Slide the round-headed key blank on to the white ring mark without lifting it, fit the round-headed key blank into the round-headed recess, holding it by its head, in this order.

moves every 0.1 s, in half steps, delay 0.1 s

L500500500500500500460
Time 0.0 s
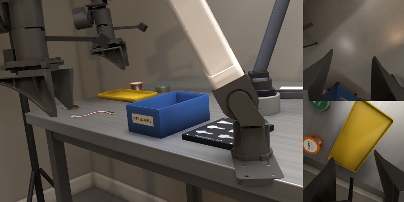C512 R475535559503600499486500401075 L455537412503600500486500401075

L511500517500496500460
L529498542502490502460
L552496570504482504460
L566494591508474507469
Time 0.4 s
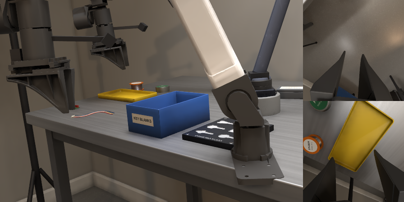C512 R475535559503600499486500401075 L459537417502600501491501400020

L571496603509464509500
L571498605509454511500
L571500605509446515500
L573502605509438517500
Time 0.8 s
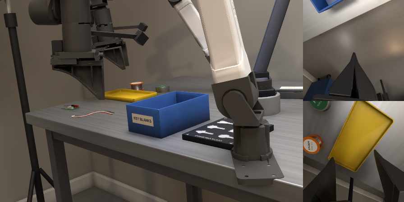C512 R475535559503600499486500401075 L472537437494600506517507402000

L572504599509434519500
L568508595507430520500
L561512584505440518500
L552514570501458514500
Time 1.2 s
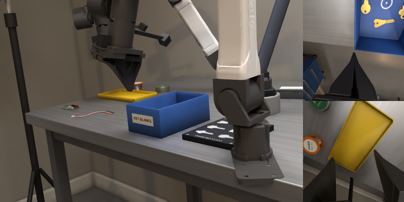C512 R475535559503600499486500401075 L486538457478597506557518420000

L533510544499478508500
L517506521
hold
L502502500
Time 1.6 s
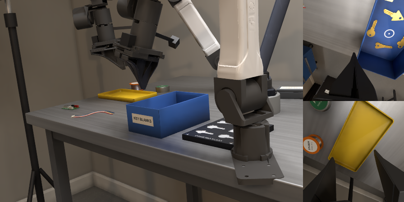C512 R475535559503600499486500401075 L492539465473596503566521428000

hold
L506514494500498498500
L515532487500498494500
L523552483503500492500
L523564485503500492500
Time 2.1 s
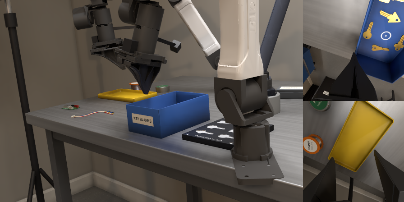C512 R475535559503600499486500401075 L494543464476597503567519429000

L515564489502500494500
L508558495502500498500
L504542498
L502524496
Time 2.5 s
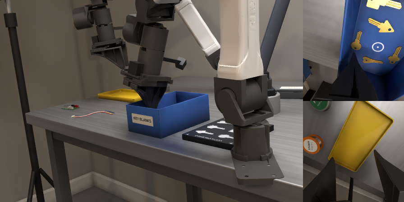C512 R475535559503600499486500401075 L497555462478597505567519429000

hold
hold
L502506498
L500512498
L498518500
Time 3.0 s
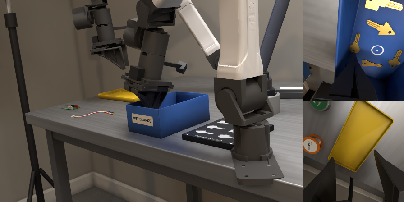C512 R475535559503600499486500401075 L497557462478597505568519429000

L500520500
L502520498
L509514489498504498500
L515512479496512494500
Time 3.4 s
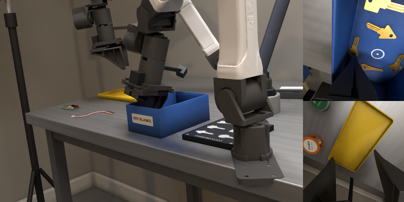C512 R475535559503600499486500401075 L497559462478597505567519429000

L526512474491526489500
L532510468487536485500
L537510462481542483500
L537510460479544483500
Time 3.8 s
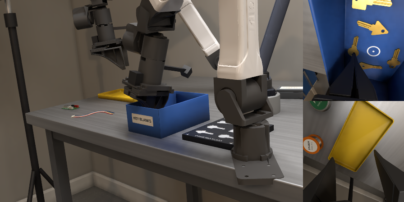C512 R475535559503600499486500401075 L498559461481598507557517420000

L535510460479542485500
L535510460479536485500
L526510466483522489500
hold
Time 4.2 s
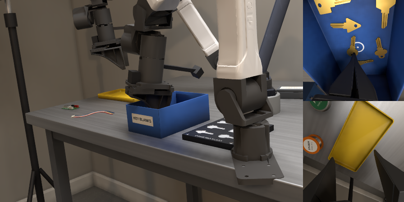C512 R475535559503600499486500401075 L503559457489599503534507406000

hold
hold
L509502489490502493500
L502492496490498493500
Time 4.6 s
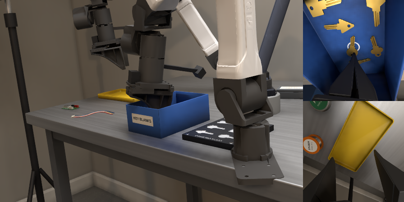C512 R475535559503600499486500401075 L503559456489599502531505405000

L500484502492482493500
L500478506496462494529
L500488506498444494500
L500500506498438494500
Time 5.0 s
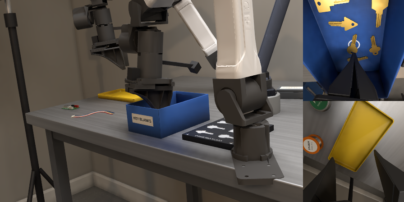C512 R475535559503600499486500401075 L503556456495600496547499412011

L500504506500456496500
hold
hold
hold
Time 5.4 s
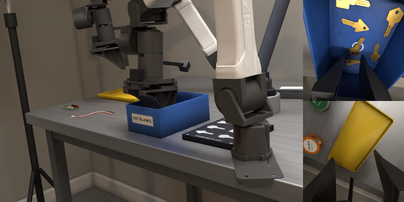C512 R475535559503600499486500401075 L503557457498600495567498425029

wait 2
L500508498
L500516496
L500518496500498498500
L500514498
L500508500
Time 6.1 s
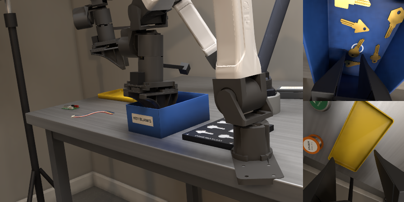C512 R475535559503600499486500401075 L503559457498600495567498426029

L500506500
hold
L500504498498500500489
hold
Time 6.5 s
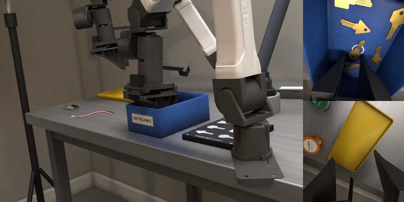C512 R475535559503600499486500401075 L503559457498600495567498426028

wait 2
L500500500500498500497
L500492500
L498478498
L498458500
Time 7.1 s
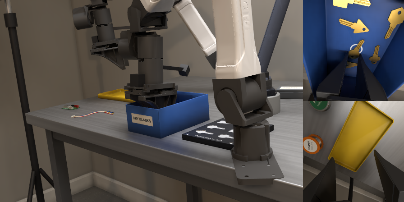C512 R475535559503600499486500401075 L504559456499600494568497426020

L498456504
L496472502
L500490500500500500500
hold
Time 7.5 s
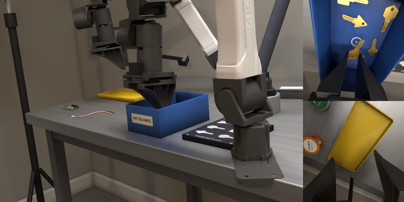C512 R475535559503600499486500401075 L504553456499600495567497426020

hold
L498470500
L502440496502502500500
L513420485504512500500
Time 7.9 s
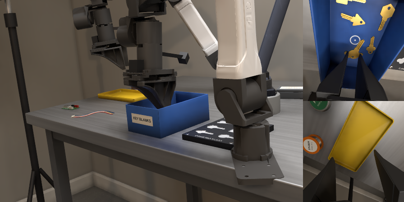C512 R475535559503600499486500401075 L504550456499600494567496426020

L526422468506526498500
L535444458506542496500
L537472454508556495500
L539496454509564493500
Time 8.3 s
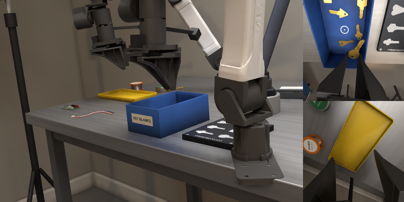C512 R475535559503600499486500401075 L509537450500600498550498413020

L539508450509564491500
L539516450507564490500
L539522450507564490500
L541530449505566490500
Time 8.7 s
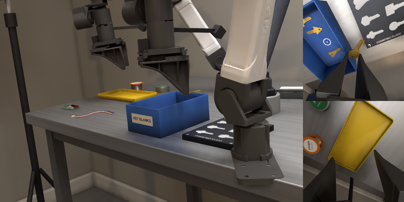C512 R475535559503600499486500401075 L516539440506600502508501400020

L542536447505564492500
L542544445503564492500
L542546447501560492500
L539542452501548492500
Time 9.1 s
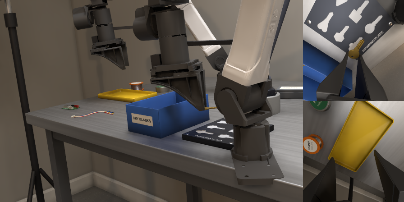C512 R475535559503600499486500401075 L525546429513599499464504407020

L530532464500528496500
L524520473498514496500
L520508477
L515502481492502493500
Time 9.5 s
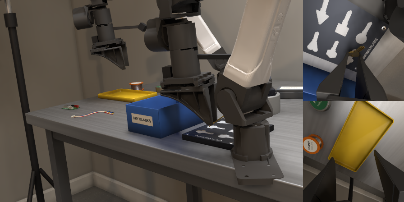C512 R475535559503600499486500401075 L528552425512599501448507415020

hold
L511498487
L498498500496500500500
L485498513498502504500
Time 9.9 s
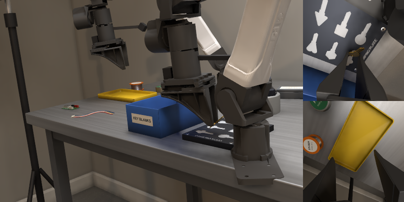C512 R475535559503600499486500401075 L528552425513599500448506415020

L483504515500500504500
L491512507
L500516502
L500516500
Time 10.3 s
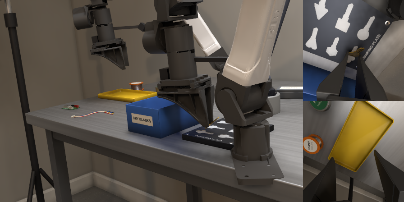C512 R475535559503600499486500401075 L526554427511599500448505415020

L500514498
L502510498
L500508498
L500508498
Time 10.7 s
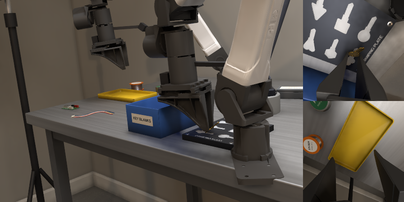C512 R475535559503600499486500401075 L526556427511599500448505415020

L502510498
hold
hold
hold
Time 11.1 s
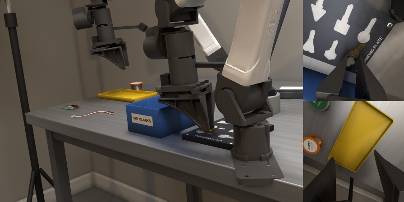C512 R475535559503600499486500401075 L526556427511599500448506415020

L496508500496498494500
L496510502491498487500
L494508504491498485500
L494506504493498488500
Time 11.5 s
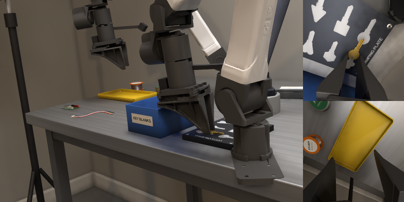C512 R475535559503600499486500401075 L526557427517598495449505414020

L494502502
L496500498
L500500494
L507498488
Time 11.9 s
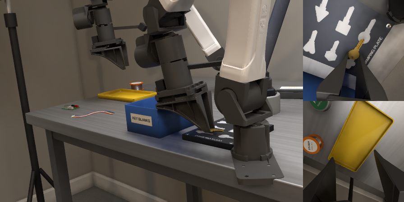C512 R475535559503600499486500401075 L526556427523597494450507414020

L511498481
L511500481
L511500485
L509500489
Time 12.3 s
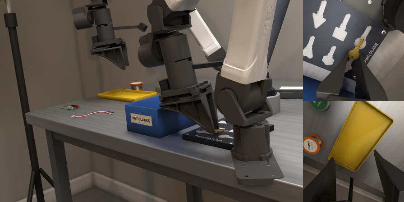C512 R475535559503600499486500401075 L529556425522597494450506414020

L505500490
hold
hold
hold
L502498494495500492500
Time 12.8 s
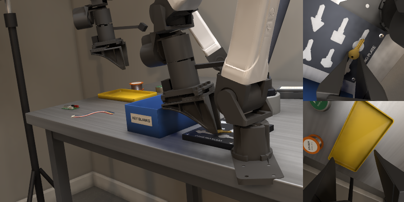C512 R475535559503600499486500401075 L529556424522597494450506413020

L503498492491498485500
L502498496493498488500
hold
hold
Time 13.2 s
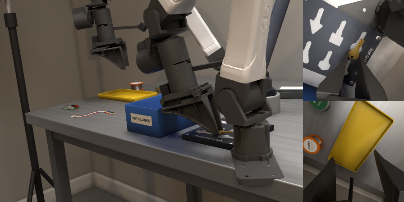C512 R475535559503600499486500401075 L530555423528595490451505413020

hold
L500504498500500498500
L502508498498500496500
hold
hold
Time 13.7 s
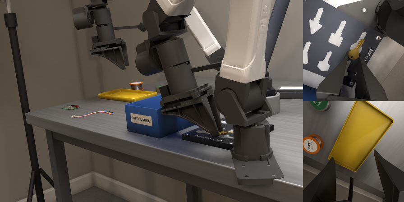C512 R475535559503600499486500401075 L530556422529595489451505413020

L502502498
hold
L502502498500500500508
hold
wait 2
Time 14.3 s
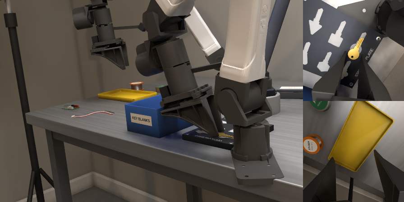C512 R475535559503600499486500401075 L530556422529595489451505413028

hold
L496502502503500508500
L492500505509502517500
L485502509512502525500
L483502509514502525500
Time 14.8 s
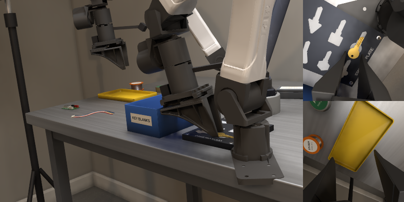C512 R475535559503600499486500401075 L529556423525597492451505413028

L488504507511500519500
L494504504505500510500
hold
L500502498500500502500
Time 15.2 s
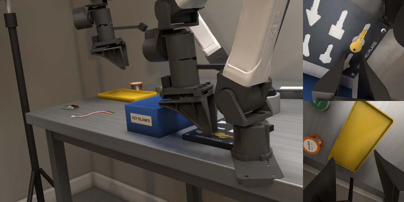C512 R475535559503600499486500401075 L527557424512599499450505414028

hold
L500500500500500500485
hold
hold
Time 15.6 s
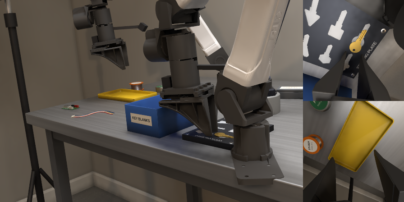C512 R475535559503600499486500401075 L527557424512599499450505414017

hold
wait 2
L500500500500500502495
hold
L500500500500500500500
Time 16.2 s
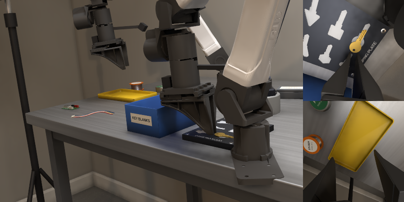C512 R475535559503600499486500401075 L527557424511599499450505414006

hold
L502500498
L504500496500500500500
L506500494500498500500
L507500492
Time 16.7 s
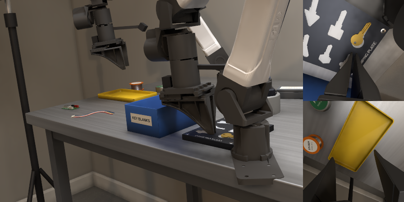C512 R475535559503600499486500401075 L527557424511599499450505414006

L507500492500498498500
hold
hold
hold
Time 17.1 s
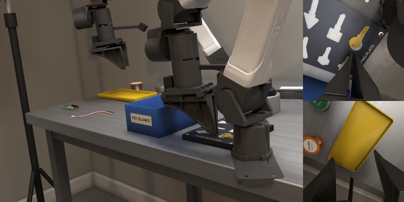C512 R475535559503600499486500401075 L528557423512599499451505413006

L498492498502486504494
L492484497502470506500
L488480497495452510500
L488480497487436513500
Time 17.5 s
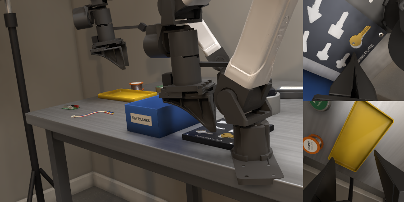C512 R475535559503600499486500401075 L527555423509600501463504407000

L490482495477424515500
L492484495465416510500
L494488496458412501500
L498492496452408491500
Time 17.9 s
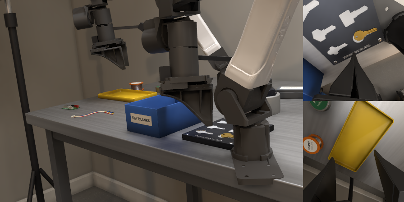C512 R475535559503600499486500401075 L525552422505599485515485402000

L502498498455412481500
L504502498460412473500
L508504501466418470500
L510506501470426466500
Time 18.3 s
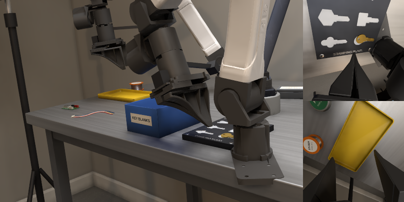C512 R475535559503600499486500401075 L526552421533588467562453437000

L508506503476438466500
L506504502484454469500
L508504501489474477500
L510506499493488486500
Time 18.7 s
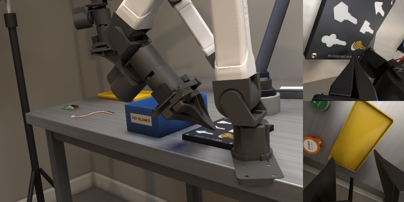C512 R475535559503600499486500401075 L527553421563573473567432471000

hold
L504502500500500496500
L502500500500500498500
L500500500
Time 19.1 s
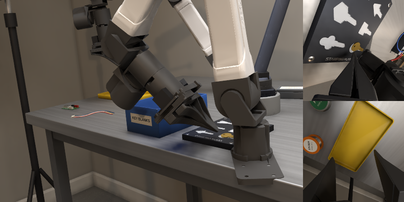C512 R475535559503600499486500401075 L528553421566570473564428474000

L500502500
L506504498498500498500
L512506497498500496500
L514508495498500496500
L512506495498500496500
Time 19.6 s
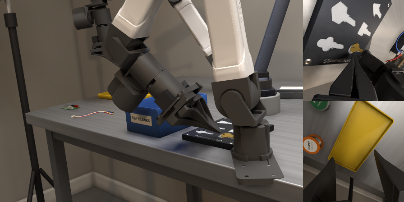C512 R475535559503600499486500401075 L530554420568568472563427474000

hold
hold
hold
L502504502
L500508502
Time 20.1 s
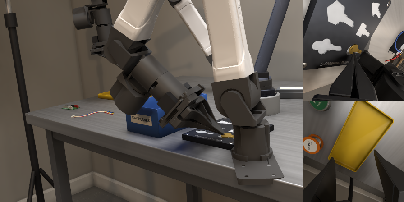C512 R475535559503600499486500401075 L531555420568567472562426475000

L496510502500500502500
L490512503502500506500
L484514505503498508500
L479518509503498510500
L477520509503498512500
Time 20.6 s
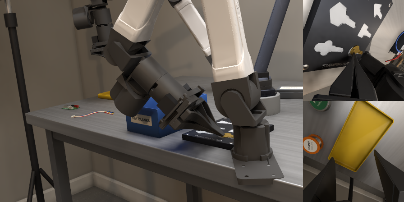C512 R475535559503600499486500401075 L530555420568568472563426475000

L475520510
L473520510
hold
hold
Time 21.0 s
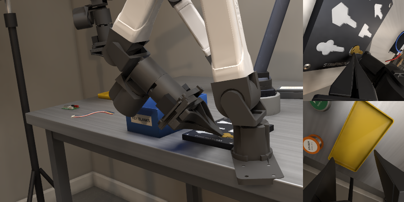C512 R475535559503600499486500401075 L530555420569567472563426475000

hold
L478522507
L476522502501498512500
L476522500501500512500
L476522500
L476520498499502512500
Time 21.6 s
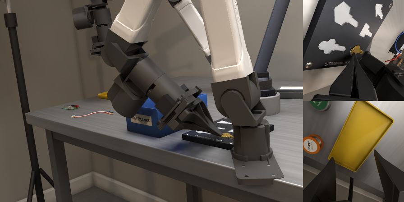C512 R475535559503600499486500401075 L529555420569567473562426476000

L478520497
hold
hold
hold
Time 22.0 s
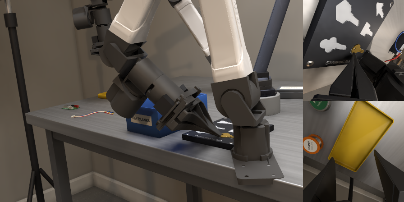C512 R475535559503600499486500401075 L529556420569567473563426476000

L490510499500502506500
L498500502500502502500
L502496502500500500500
L504498504500502502500
L505500508
L507502509500502502500
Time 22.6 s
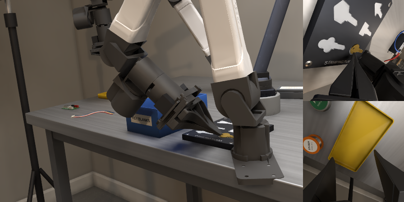C512 R475535559503600499486500401075 L530555420569567472562425476000

L506506506
L500510504502500504500
L490514507504498506500
L481518511505496510500
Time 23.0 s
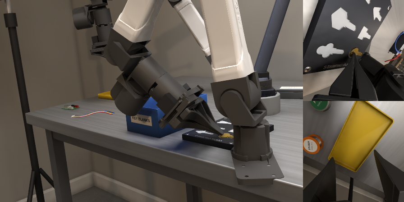C512 R475535559503600499486500401075 L531555421568567471562426475000

L477520515505496512500
L475522514
L475520508503500512500
L476520500501502512500
L476520496499502512500
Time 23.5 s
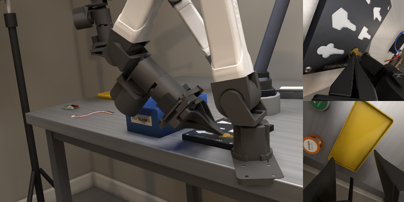C512 R475535559503600499486500401075 L530555421569567472562425476000

L476520494
L478518495
L478520493
hold
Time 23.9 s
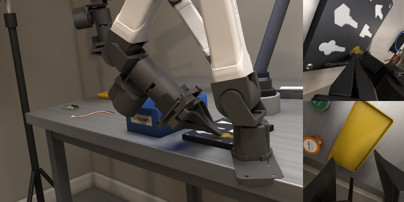C512 R475535559503600499486500401075 L529555420569567471562426476000

hold
L482518497
hold
L484516499499502510500
L490508499500500504500
L498500502502500500500
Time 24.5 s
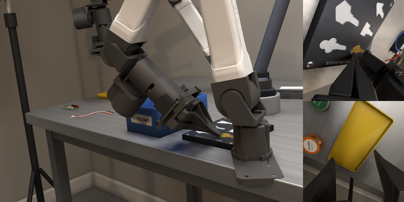C512 R475535559503600499486500401075 L529555420569567472562426476000

L506498502
L512500503500502502500
L512506503500502504500
L504512504
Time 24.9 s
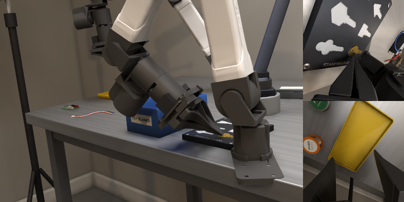C512 R475535559503600499486500401075 L531555420569567471562426475000

L490516503501500508500
L480520503503498512500
L476522502
L472524504503500514500
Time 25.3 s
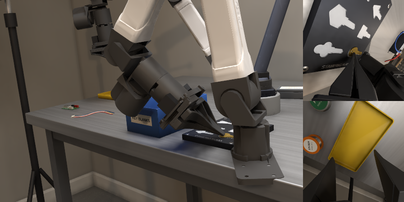C512 R475535559503600499486500401075 L531555420569567472562426476000

L470524504
L468524504
L468526502
hold
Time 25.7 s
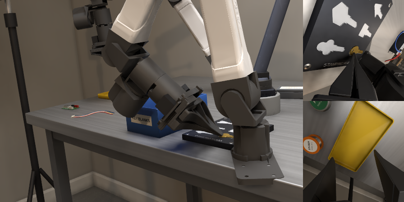C512 R475535559503600499486500401075 L530555420569567472562426475000

L474524504
hold
L476522502501500514500
L486512501501500508500
L498502500500500502500
L506500500500502502500
L512502499
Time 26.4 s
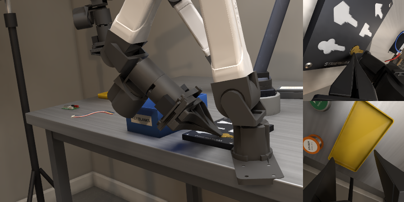C512 R475535559503600499486500401075 L530555420569566472562425475000

L510506501500502504500
L500510502500502506500
L488514501499500508500
L480520501501500512500
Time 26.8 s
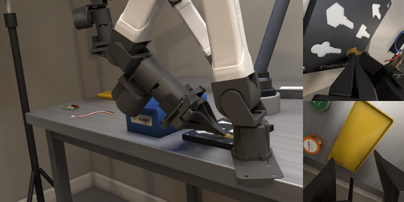C512 R475535559503600499486500401075 L532555420569567471562426475000

L474522500
L472522500501500514500
L468522498501500514500
L468524498
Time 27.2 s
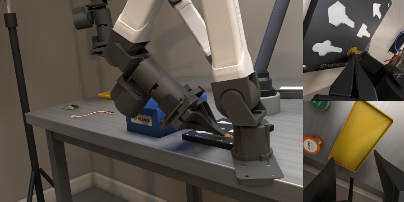C512 R475535559503600499486500401075 L531555419569567472562426476000

L470524498
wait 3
L476522506503500514500
L475522510505498514500
L473522514
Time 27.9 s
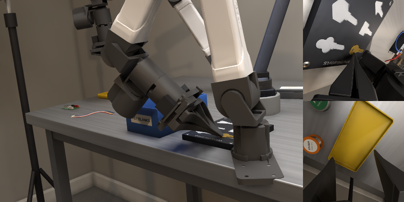C512 R475535559503600499486500401075 L530555419569567473562426475000

L473522516505498514500
L473524516
L475524516
hold
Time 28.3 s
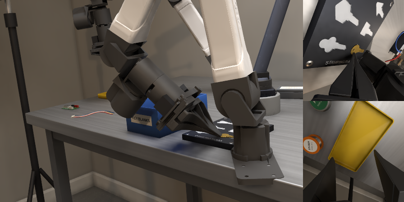C512 R475535559503600499486500401075 L529556420569567473562426475000

hold
hold
L485512509502498506500
L496500504500500502500
L500496502500500500500
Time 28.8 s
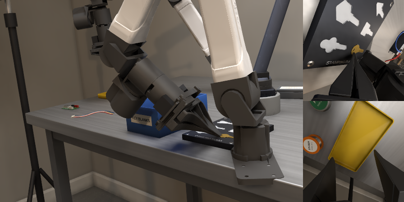C512 R475535559503600499486500401075 L529555420569567472562425475000

L500496502
L498498504
hold
hold
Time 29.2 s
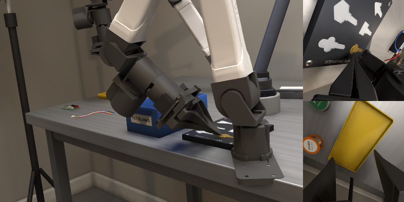C512 R475535559503600499486500401075 L529555420569566472562425475000

hold
L490492501505514512500
L482486501512528525500
L476480500522542535500
L476480500525548540526
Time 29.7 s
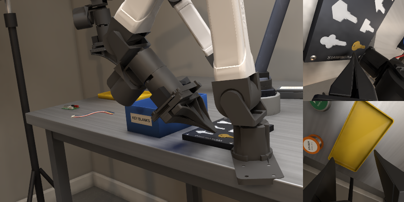C512 R475535559503600499486500401075 L527553420558575469566434464000

L474480502531552540500
L472480504534552538540
L470476506538552537540
L467472508542554533535
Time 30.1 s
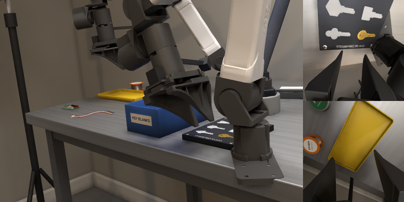C512 R475535559503600499486500401075 L522549421525593473561463429051

L463464510544554529500
L457456511544550527500
L451446513531534518500
L451444511517518509500
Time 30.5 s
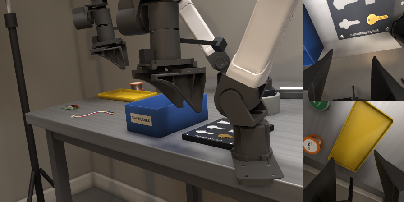C512 R475535559503600499486500401075 L514542423501600498536498407075

L463460508
hold
L498496500
hold
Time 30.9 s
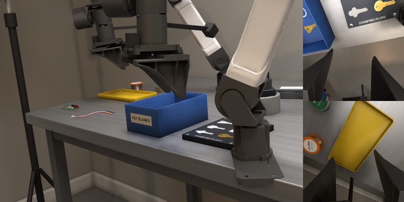C512 R475535559503600499486500401075 L509536424499600503531503405075

hold
hold
hold
hold
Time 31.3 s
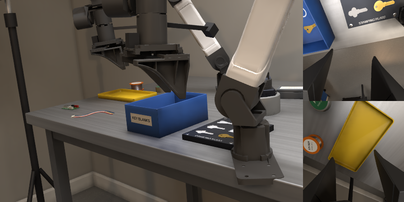C512 R475535559503600499486500401075 L509536424498600502531503405075

hold
hold
hold
hold
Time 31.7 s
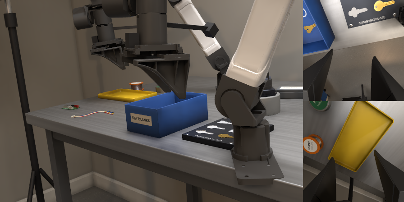C512 R475535559503600499486500401075 L509536424498600502531503405075

done
